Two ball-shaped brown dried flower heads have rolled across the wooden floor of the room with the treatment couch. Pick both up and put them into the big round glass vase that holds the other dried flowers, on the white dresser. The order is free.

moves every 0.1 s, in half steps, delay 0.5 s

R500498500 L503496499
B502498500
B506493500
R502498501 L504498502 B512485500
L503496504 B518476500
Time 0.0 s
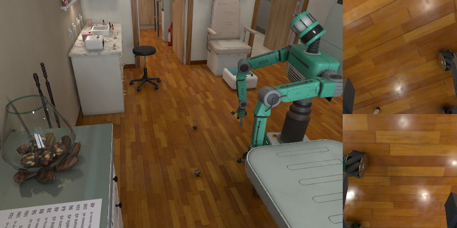C531 R650814728500600500504500600116e639676728 L618794541500600500504500600116e628656557

B524469500
B529463500
B533458500
B537453500
B540450500
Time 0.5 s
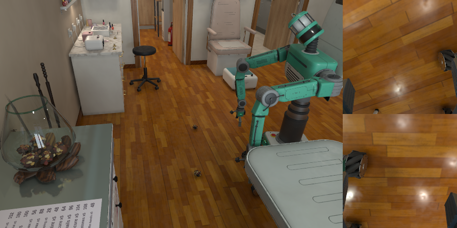C531 R646814732500600501504499600116e637676731 L615794545500600501504499600116e625656560

B542447500
B543445500
B544444500
B544445500
B542447500
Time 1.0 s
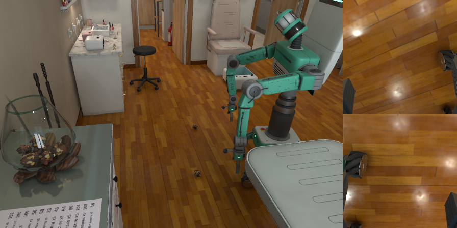C531 R630814755500600500504500600116e623676753 L599794568500600500504500600116e610656581

B540450500
B537454500
B533458500
B528464500
B523471500
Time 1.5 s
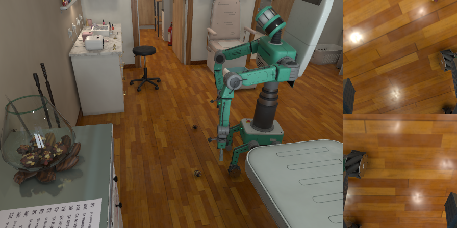C531 R609814785500600500504500600116e601676782 L577794598500600500504500600116e589656610

B518478500
B511485500
B505493500
B506498500
B515499500
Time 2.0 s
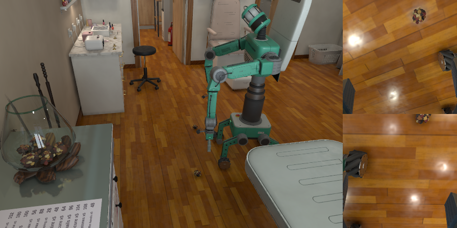C531 R592815808500600500504500600116e583676806 L560793621500600500504500600116e571656635

B527498500
B539496500
B549495500
B557494500
B562494500
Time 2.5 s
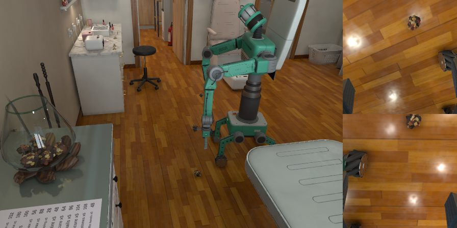C531 R587814813500600500504500600116e577676813 L555793626500600500504500600116e565657641

B565494500
B566494500
B564494500
B559495500
B551495500
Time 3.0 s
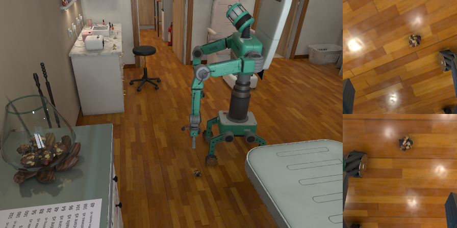C531 R563814816500600500504500600116e556676816 L531794629500600500504500600116e544656644

B542496500
B531497500
B519499500
hold
hold
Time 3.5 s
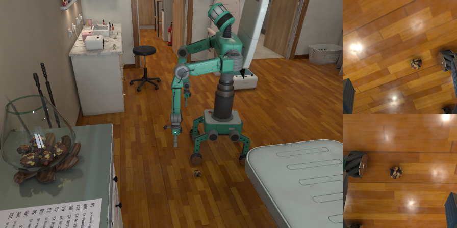C531 R530815821500600500504500600116e522676820 L498794634500600500504500600116e511656649

hold
hold
hold
hold
hold
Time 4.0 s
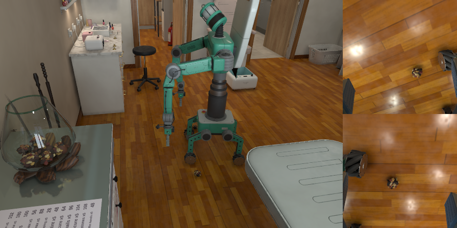C531 R518814822500600500504500600116e508676822 L487794635501600500504500600116e496656651

R500508500e500512500 L502506501e501514507
R500522500e500526500 L502522501e501528507
R502536501e500540500 L504536500e501544507
R502546501e503550499 L504546500e501554507
R502550501e504554500 L504550500e501556507
R500546500e503550499 L502546501e501554507
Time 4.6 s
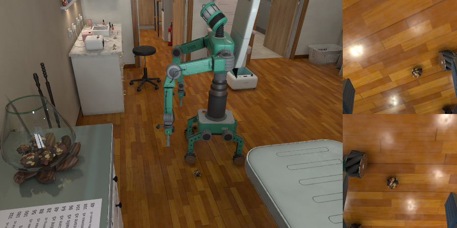C531 R518814822500600500504500600116e508676822 L487794635500600500504500600116e497656651

R498540499e500544500 L500540500e499546506
R500540500e500544500 L500538500e500546504
R500540500e500544500 L503540499e500546504
R500540500e500544500 L503538499e500546504
R500540500e500544500 L503540499e499546506
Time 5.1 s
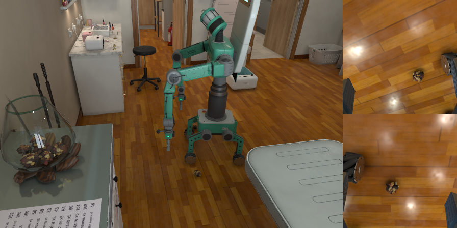C531 R519826822500600500504500600116e509687822 L487806635501600500504500600116e497667651

R502538501e498542499 L500538500e499544506
R502530501e496534500 L502530501e498536504
R500516500 L502514501
hold
hold
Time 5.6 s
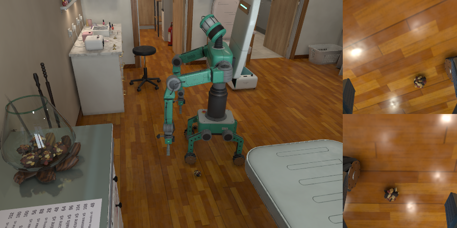C531 R518838822500600500504500600116e509698822 L487817635500600500504500600116e497679651

hold
hold
hold
R512500517 L523510489
R524504534 L544522479e511518441
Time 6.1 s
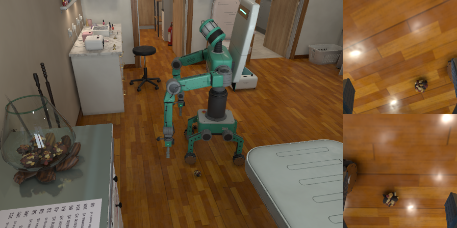C531 R518843822500600500504500600116e508705822 L487822635500600500504500600116e497685650

R535510533 L554528475e508532479
R541514520 L551526482e501540534
R545518513 L550526484e502542546
R551522509 L555530482
R565532498 L570540487
R583542489 L589552494
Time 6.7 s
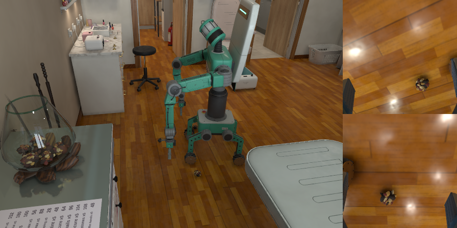C531 R521844826500600500504500600116e510706825 L491825633500600500504500600116e498687644

R587546480 L596558504
R586544475 L594558512
R585544472 L592556522e538578536
R577542473 L590556530e543574536
R564534478 L589556536e548572539
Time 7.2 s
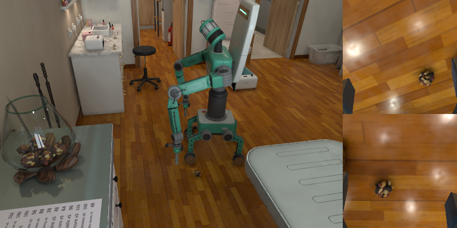C531 R534850829500600500504500600116e514714830 L506834628500600500504500600116e499699653

R545524484 L590556539e552572540
R521510493 L587556540e555568538
L583552540e558562532
R500496500 L568542533
L550530522
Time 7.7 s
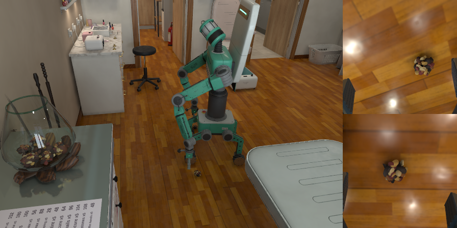C531 R556863822500600500504500600116e524730825 L530850632500600500504500600116e509720664

L524514509
L507502503
hold
hold
hold
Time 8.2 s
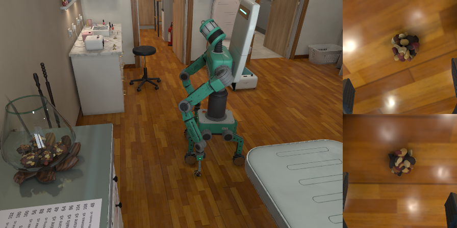C531 R562866820500600500504500600116e528735823 L552864642500600500504500600116e523737673

hold
R498496499 L501496498
hold
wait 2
R497516501 L488516501
R493538501 L479536501
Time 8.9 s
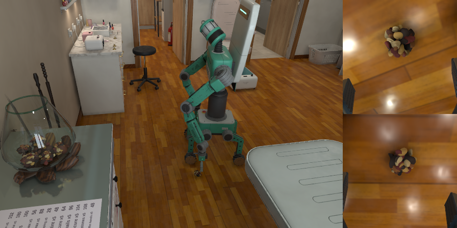C531 R562866820500600500504500600116e528735823 L555866643500600500504500600116e525739674

R492560503 L477560502
R492572503 L479574503499498502500
R495568502500498500500 L486570502
R496556498 L492558503
R498542499 L497544501502500501500
R502532501501500503500 L500534500
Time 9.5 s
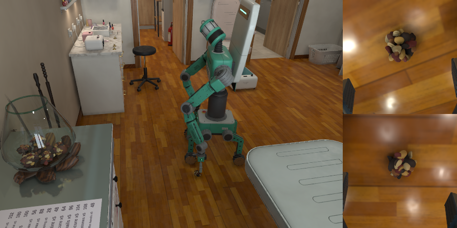C531 R561870820500600500504500600116e530737823 L553870643500600500504500600116e527741672

R501516503 L500518500
hold
hold
R500498500500500500460 L500496500499500502460
R500498500500500500460 L500498500499500502460
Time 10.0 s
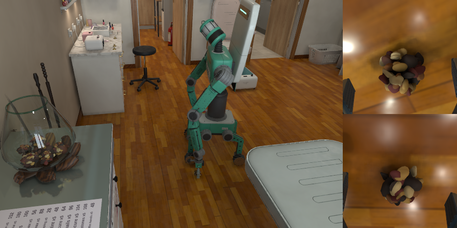C531 R560887820501600500503500600116e545750820 L550887644500600500503500600116e539751663

R501498498500500500460 L500498500500500500460
R501496498500500500460
R500496500500500500460 L500498500500500500460
R499498502500500500460 L499498502500500500460
R500498500500500500460 L499498502500500500460
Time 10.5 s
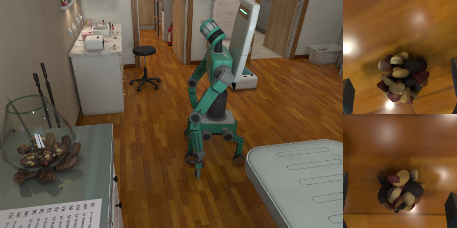C531 R560890821500600500503500600116e548752820 L550890644499600500503500600116e542753661

R501498498500500500460 L500496500500500500460
R500496500500500500460 L500498500500500500460
R502496501500500500460 L500498500502500501490
R500498500500500500490 L500498500502500501490
R500498500500500500490 L500498500500500500490
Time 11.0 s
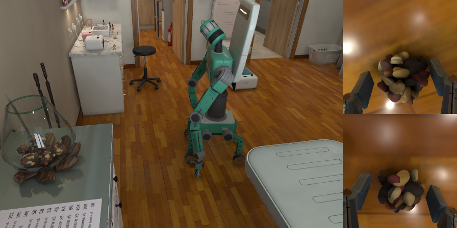C531 R560890821500600500503500600076e548752820 L550890644500600500503500600076e542753661

R500498500500500500490
hold
hold
hold
hold
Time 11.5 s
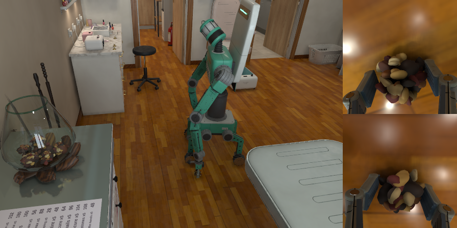C531 R560890821500600500503500600056e548752820 L550890644499600500503500600064e542753661

R496472498 L499476502e472484511
R494442499 L497452501e447468528
R487412500 L491428500e427450540
R485394499 L489410499e423440545
R477384498500500500500 L483400503e424430543
R470386497 L480400504e433428537
R465388494 L477402507e438426532
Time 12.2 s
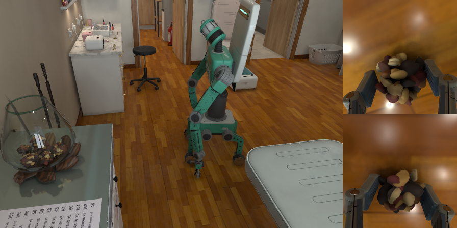C531 R560888820500600500503500600056e546750820 L550888644499600500503500600064e540752662

R461390494 L474404508e442424528
R457392493 L470404508e446422525
R452392493 L466404510e451418523
R449394491 L463406511e455416520
R443396488 L461408512e460412518
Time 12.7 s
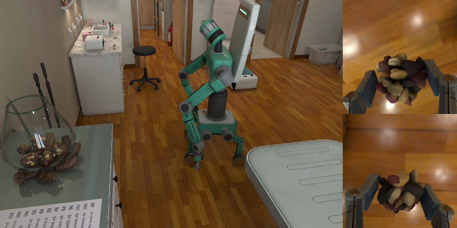C531 R555861820500600500503500600056e522729823 L546866644499600500503500600064e522736673

R441398489 L459410511e464412514
R439398488 L456410512e466404510
R437402487 L454412513e471402506
R434404486 L453412515e476398504
R432404485 L450412516e480394499
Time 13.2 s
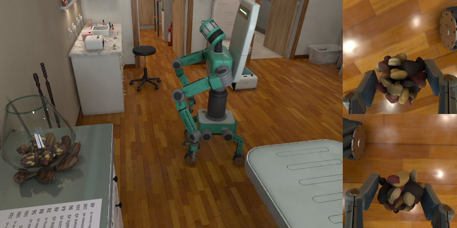C531 R543833818500600500503500600056e508703822 L537841647499600500503500600064e508715680

R433404483 L447414517e486394493
R434404479 L447416517
R434406475 L448416515
R437408470 L449416518e500392467
R436408467 L449414518
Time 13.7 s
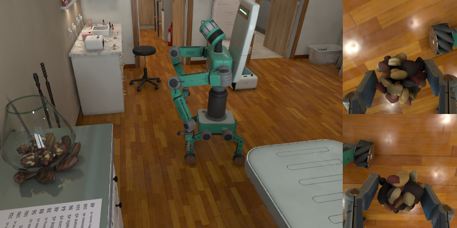C531 R527808815500600500503500600056e502673818 L526818650499600500503500600064e500690684

R438408463 L451414519
R438408459 L454412518
R439410455 L456412519
R441412452 L457412519
R443414448500502500500 L459412520
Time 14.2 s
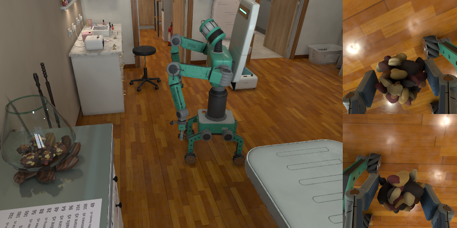C531 R510784810500600500503500600056e505645810 L512795655499600500503500600064e499662682

R445414444 L461410521e540428389
R446416441 L461408521e544440399
R447418439 L465408523e544452414
R448420437 L466410524e542460431
R450420434 L466408524e539466446
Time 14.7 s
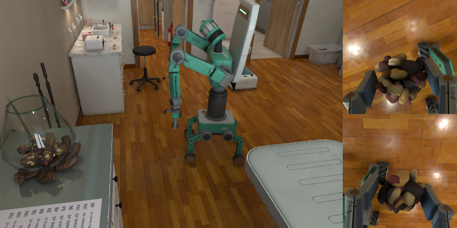C531 R493760799500600500503500600056e516624799 L499772660499600500503500600064e505634667

R453422433e522486468 L468408525e538470458
R452422430e511490490 L470406525e536472466
R452422430499500502500e503496504 L472408526500502500500e532476475
R451422432e497502507 L474406527e530478483
R453422433e492508498 L475406528e527480491
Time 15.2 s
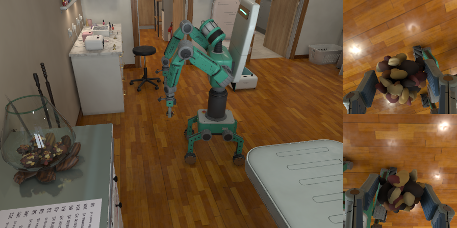C531 R478738783500600500504500600056e526613787 L489749666499600500503500600064e516617644

R453424433e485516499 L475406528
R453424431e481522493 L475406528e514496480
R453422433e475530492 L476404526
R452422430e469540485 L477406524e505502485
R454424434e464550483 L478410527e497506488
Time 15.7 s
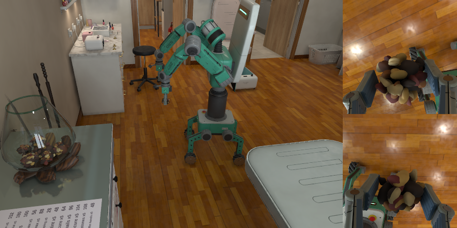C531 R465718764499600501504499600056e529610783 L481725672499600500504500600064e527608636

R461438443e467552477 L481426522e495504497
R471454459e473548474 L486444515e497500507
R486474478 L493468510e496500509
L499488506
hold
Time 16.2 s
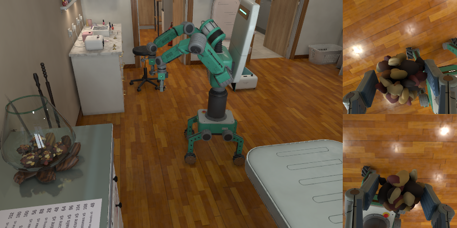C531 R452698746500600501504499600056e525615781 L474700679499600500504500600064e533605632

hold
hold
hold
R503496504
L503496504
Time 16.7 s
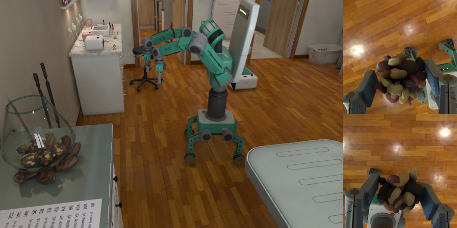C531 R445688736499600500504500600056e521623776 L471688682500600500504500600064e533604632

hold
R504498502
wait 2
L502496501
R503490504e495504497 L502490501e495498502
R503484504e495496497 L502484501e495490502
R504476502e495488497 L502476501e493482501
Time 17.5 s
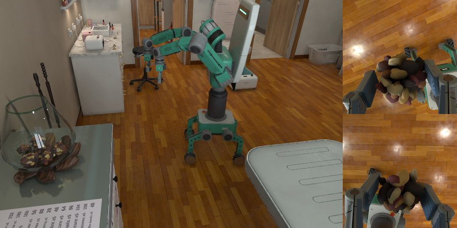C531 R445688737499600500504500600056e521623777 L471688683500600500504500600064e533604632

R502470501e494482499 L504470502e493476501
R502464501e494476499 L504464502e493470501
R503460504e495470497 L501458503e493466501
R504454502e495468497 L501454503e493464501
R504446502e495466497 L502448501e496460500
R504444502e495466497 L502444501e497460501
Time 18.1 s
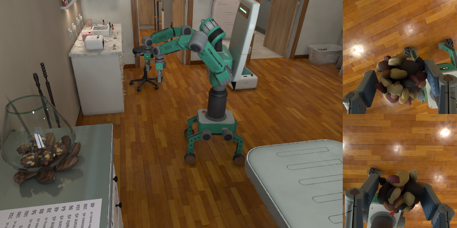C531 R446684737499600500504500600056e521620776 L471685682500600500504500600064e533602632

R503450504e495468497 L504450502e495462502
R503458504e493470497 L504456502e495464502
R503460504e493470497 L502458501e493464501
R504456502e495468497 L502456501e493462501
R504454502e495468497 L502454501e493462501
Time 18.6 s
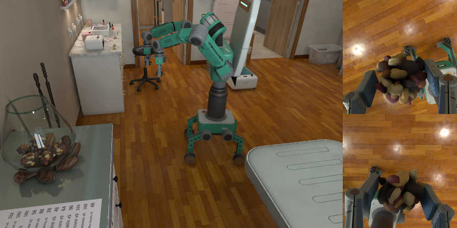C531 R445673736499600500504500600056e521610777 L471673682499600500504500600064e534592632

R504456502e493470497 L501458503e492462503
R504456502e493470497 L501456503e492462503
R504458502e493470497 L504456502e493462501
R503458504e493470497 L504456502e493462501
R503454504e495470497 L504454502e493462501
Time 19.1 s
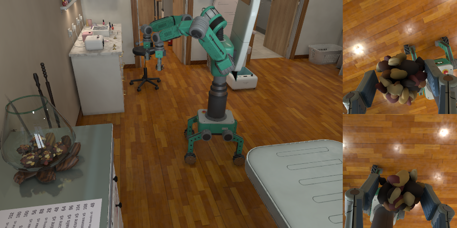C531 R446662737499600500504500600056e521599777 L471662682500600500504500600064e534581632

R504454502e495470497 L502454501e493462501
R504456502e493470497 L502456501e493464501
R504458502e492470498 L502458501e492464503
R503458504e492470498 L503458504e492464503
R503458504e493470497 L503456504e492464503
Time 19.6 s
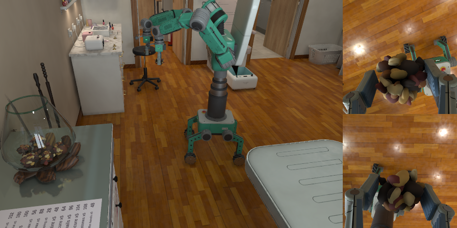C531 R445651737499600500504500600056e521588776 L471651682499600500504500600064e534570632

R503456504e493470497 L504456502e493464501
R504456502e493470497 L502456501e493462501
R504456502e493468497 L502456501e492462503
R504456502e493468497 L503456504e492462503
R503454504e493468497 L503454504e495462502
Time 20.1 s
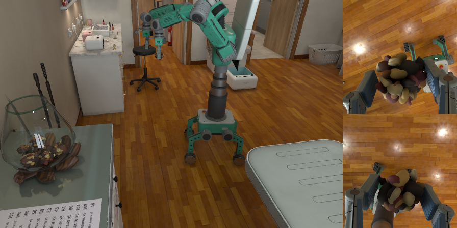C531 R445640737499600500504500600056e521577777 L471640682500600500504500600064e534559632

R503454504e493470497 L504454502e495462502
R504456502e493470497 L502456501e493464501
R504458502e492470498 L502458501e492464503
R504456502e492470498 L502456501e493462501
R503454504e495468497 L503452504e495462502
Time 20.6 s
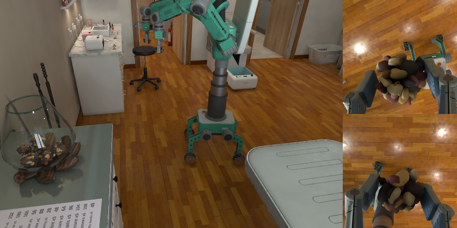C531 R445629736499600500504500600056e521566776 L471629682500600500504500600064e534548632

R505456504e495468497 L503454504e493462501
R505456503e493470497 L504456502e492464503
R504456502e493470497 L504456502e493464501
R503456504e493470497 L504456502e493462501
R503456504e492470498 L504456502e492462503
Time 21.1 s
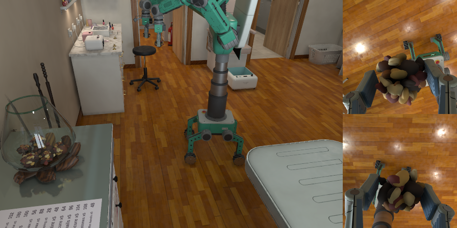C531 R445618736499600500504500600056e521556777 L471618682500600500504500600064e534537632

R504456502e492470498 L503454504e492462503
R504454502e493470497 L501452503e492462503
R505454504e493468497 L502454501e492462503
R505456504e493468497 L504456502e493464501
R504456502e493470497 L504456502e493464501
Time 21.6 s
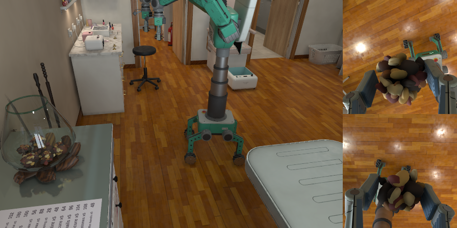C531 R445607737499600500504500600056e521544776 L471607682500600500504500600064e534526632

R504458502e493472497 L503458504e492464503
R504464502e492472498 L503464504e491464505
R505470504e492474498 L504470502e489468504
R503476504e492484498 L504476502e490478502
R503482504e493496497 L504482502e491490500
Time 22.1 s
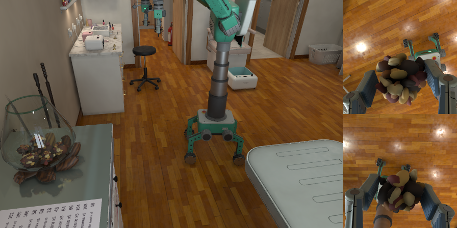C531 R445596737499600500504500600056e521533777 L471596682499600500504500600064e534515632

Re493506497 Le493498501
hold
hold
L503494504
Re489512504
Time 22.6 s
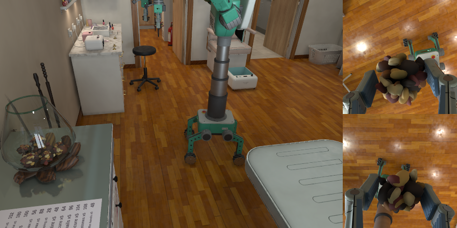C531 R445588736499600500504500600056e521523777 L471589682500600500504500600064e533505632

Re486514511
Re481518515
hold
hold
hold
hold
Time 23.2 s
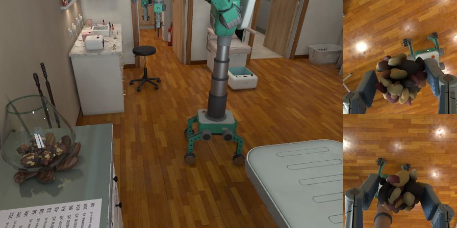C531 R445588736499600500503500600056e521523777 L471588682500600500504500600064e534504632

B501501501
B505502503
B510505506
B515508509
B519511513
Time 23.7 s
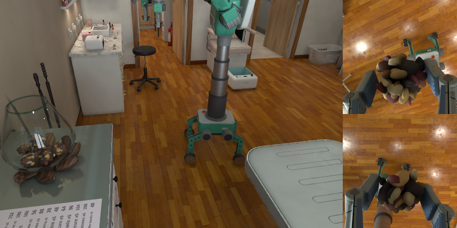C531 R445588737499600500504500600056e519523780 L471588682500600500504500600064e534504632

B524513516
B530516519
B535518522
B538521525
B542523528
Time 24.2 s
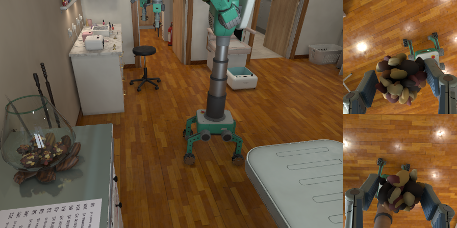C531 R442588733499600500502500600056e515524777 L468588679499600500502500600064e531504629

B546525530
B550527532
B553529535
B556531537
B559533539
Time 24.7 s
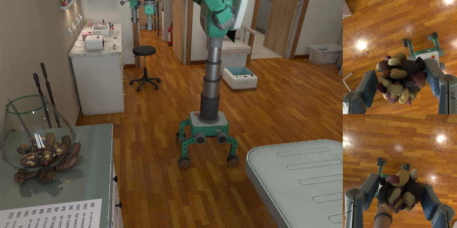C531 R425588713499600500495500600056e495524762 L456588662499600500495500600064e523504616

B561534540
B562535541
B564536542
B566537543
B566537544
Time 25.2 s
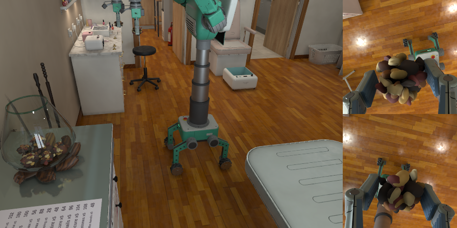C531 R402588678499600500482500598056e466524735 L438588631499600500483500598064e511504594

B566538544
B567538544
B566538544
B565537543
B564536542
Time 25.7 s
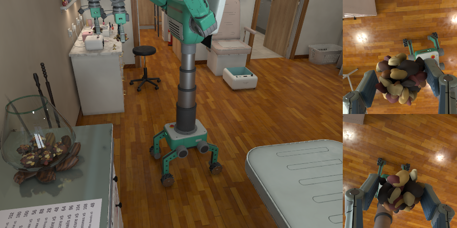C531 R379588631499600500468500595056e433524697 L422588589499600500468500595064e499504564

B563535541
B561534540
B559533539
B556531537
B553529535
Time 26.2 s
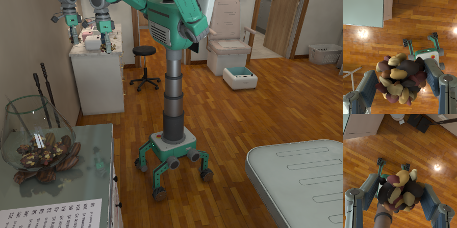C531 R363588577500600500453500588056e406524651 L413588543500600500453500588064e493504531

B549527533
B546526531
B543523528
B539521525
B534518522
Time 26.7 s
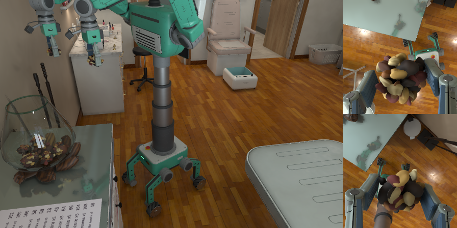C531 R357588527499600500440500580056e388523607 L410588501500600500441500580064e491504500

B529516519
B525513516
B520511513
B515508510
B510505507
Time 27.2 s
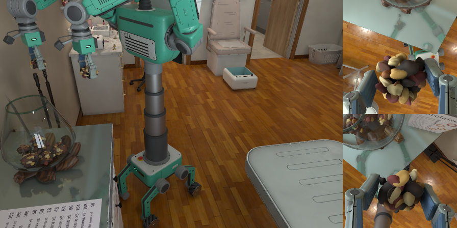C531 R356588489499600500432500573056e378523573 L413588469499600500432500573064e493504478

B505503503
hold
hold
hold
hold
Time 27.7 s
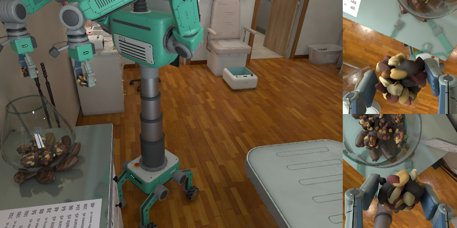C531 R358588470499600500428500569056e375523555 L415588453500600500428500569064e495504466

hold
hold
hold
hold
hold
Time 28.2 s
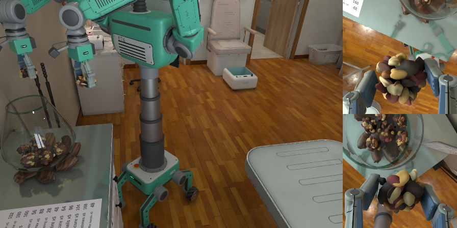C531 R358588469499600500428500569056e375523553 L415588452500600499428500569064e495504465

hold
Re487516496
Re470522499
Re461526499
Re461530499
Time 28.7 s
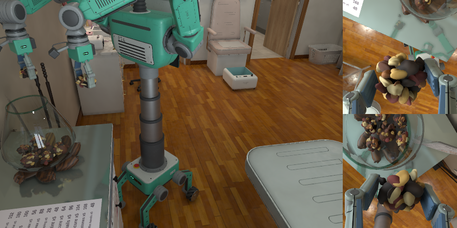C531 R358588468499600500428500569056e375523552 L416588451500600500428500569064e495504465

Re463534498
Re464536496
Re467538495
Re470540492
Re473544491
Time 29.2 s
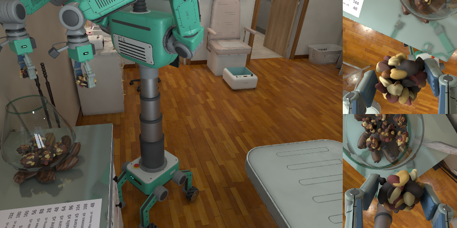C531 R358588468499600500428500569056e370525553 L416588451500600500428500569064e495504465

R501498503e478544490
R502504486496500500500e499540479
R507510463490500502500e523536467
R511518441489500504500
R511524426489500504500
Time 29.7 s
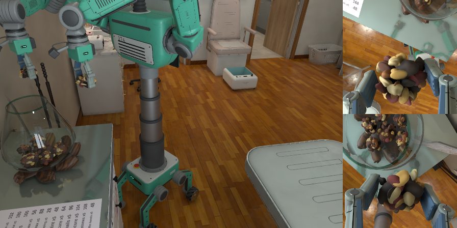C531 R358588468499600500428500569056e360532554 L415588451500600500428500569064e495504465

R512542430488500503500
R508562446487500505500
R503570470489500504500
R501568494493500501500
R497564505e478532505
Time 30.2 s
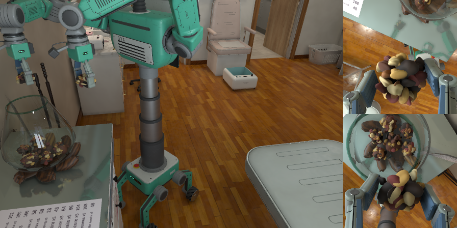C531 R359591458499600494428503569056e362542549 L415588452500600500428500569064e495504465

R497562510e482538500
R501564507
R502564505
R502558505
R502550505499500502511
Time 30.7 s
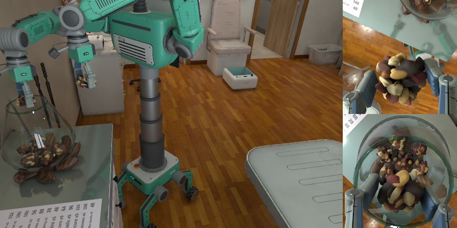C531 R360608447497599487428506569056e371555540 L416588451500600500428500569064e495504465

R501532507
R503512508
hold
hold
hold
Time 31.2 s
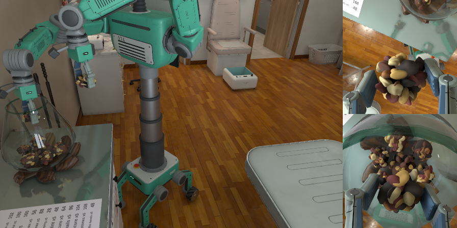C531 R360624447497599487428507569056e367562540 L415588451500600500428500569064e495504465

hold
hold
hold
hold
R501496507
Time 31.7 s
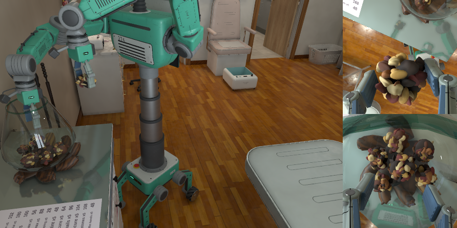C531 R360628448496599487428507569067e367564540 L416588451500600500428500569064e495504465

R502496510
hold
hold
hold
R499474506
R499448506
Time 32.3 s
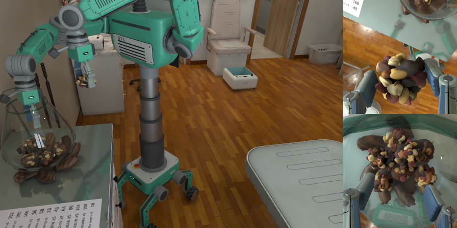C531 R360628448496599487428507569067e367564540 L416588451500600500428500569064e495504465

R499418506
R503402508
R502394510
R499400515500500500540e516472499
R491420538500500500540
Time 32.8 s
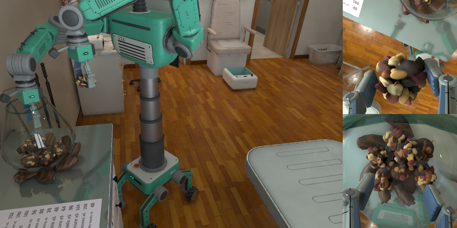C531 R360626448496599487428507569067e366563541 L415588451500600500428500569064e495504465

R482444565500500500540
R474464587500500500540 L480498504
R471480601501500498536 L458500504
R470492608 L431504500
R470496608e427476587 L410506499e418544487
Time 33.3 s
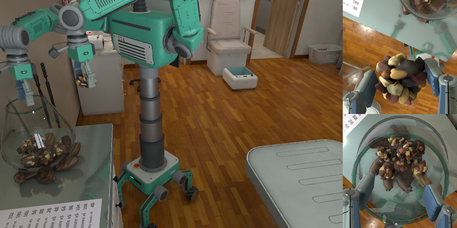C531 R360602449496599486428507569067e368551542 L416588451500600500428500569064e495504465

R471496606e434484586 L400508496e408554484
R472494604e443484586 L398510495e402556495
R474492605e451484587 L398508495e400560505
R476494604e457492588 L397508497e400574505
R478494592e465496577 L397510497
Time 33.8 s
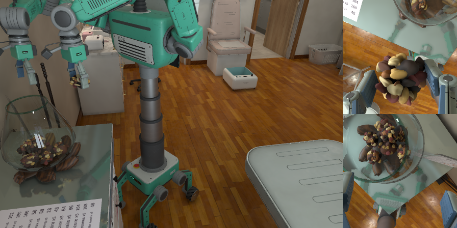C531 R355593470496599486428507569107e347536563 L408589451500600500428500569064e487507465

R481496571e474500559 L398514495
R490498544 L416534495
L442562496
L470574497
L493572497499500502500
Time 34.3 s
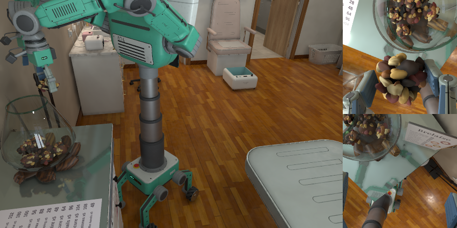C531 R347592497496599486428507569116e333530588 L380591449500600500428500569064e463521464

R507496499 L505568498
L509566500
L506566501
L504566500
L504560502
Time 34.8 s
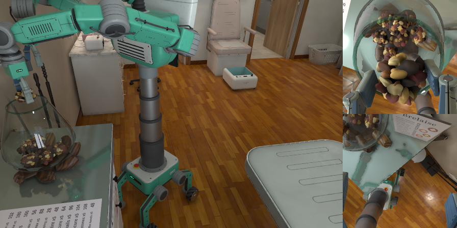C531 R344592507497599486428507569116e329530597 L360604449501600500428500569064e443540470

L504552502500500500511
L504534502
L504512500
hold
hold
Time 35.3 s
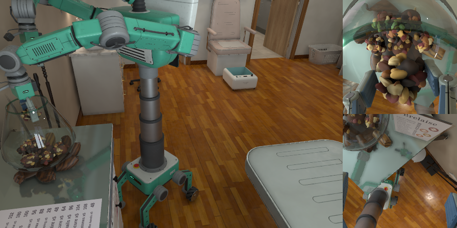C531 R344592507497599487428507569116e329530597 L360622448500600500428500569064e442548467

hold
hold
hold
hold
hold
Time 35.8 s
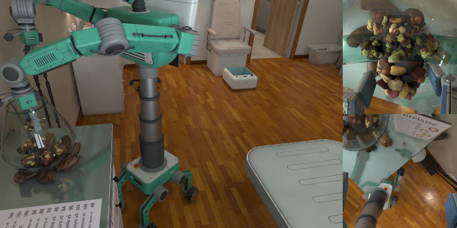C531 R344592507497599487428507569116e329530597 L360630448500600500428500569075e441553467

R505498498 L508498502
R507498495 Le497504505
L509496500
hold
hold
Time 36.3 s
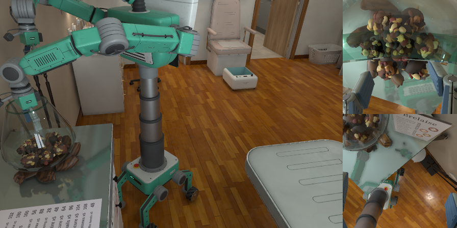C531 R344592507497599487428507569116e329530597 L360630448500600500428500569075e441553467

hold
L504472502
L504442502500500500495
L504410500
L506396501
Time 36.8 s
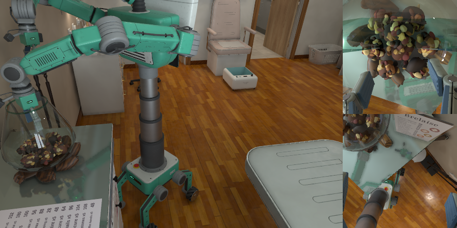C531 R345592506497599487428507569116e330530596 L361630448500600500428500569075e441552466

L508386502e503462517
L515390501500500500540e506460516
L546410502500500500540e535444497
L579436502500500500540e568432475
L604462501502500501540e591432464
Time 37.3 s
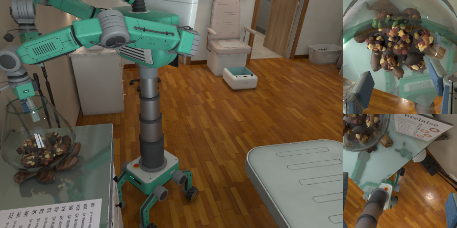C531 R345592506497599487428507569116e330530596 L360617448500600500428500569075e442547467

L615478500502500501540e595440464
L619490502501500498537
L613490501501500498500
L594492503
L572494503
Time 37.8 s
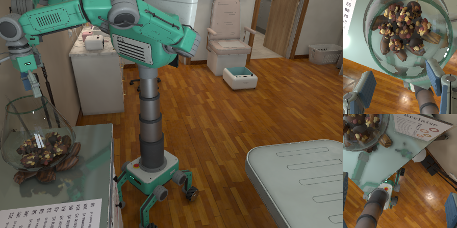C531 R344592506497599487428507569116e330530596 L371595449500600499428500569072e453530467

L541496502
hold
hold
hold
hold
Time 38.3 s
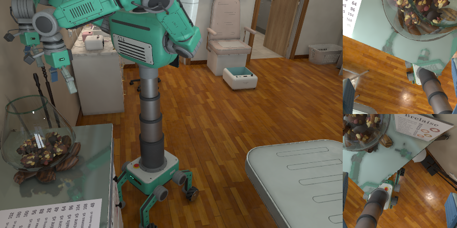C531 R345592506497599487428507569116e330530596 L398592449499600500428500569116e479516459

hold
hold
R502496501
hold
hold
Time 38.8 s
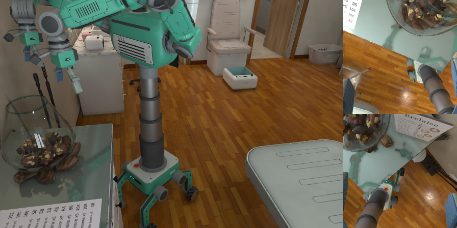C531 R345592506497599487428507569116e329530596 L401592449500600500428500569116e484515458

hold
L501498503
hold
hold
hold
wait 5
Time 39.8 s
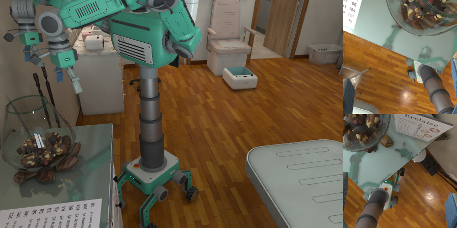C531 R345592506497599487428507569116e330530596 L401592449500600500428500569116e483515458

hold
hold
hold
hold
hold
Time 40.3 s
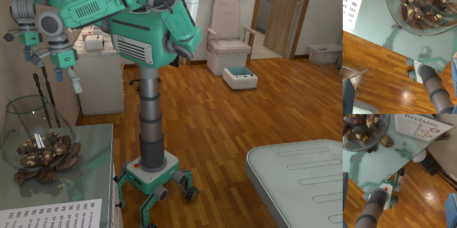C531 R345592506497599487428507569116e330530596 L401592449500600500428500569116e483515458

done
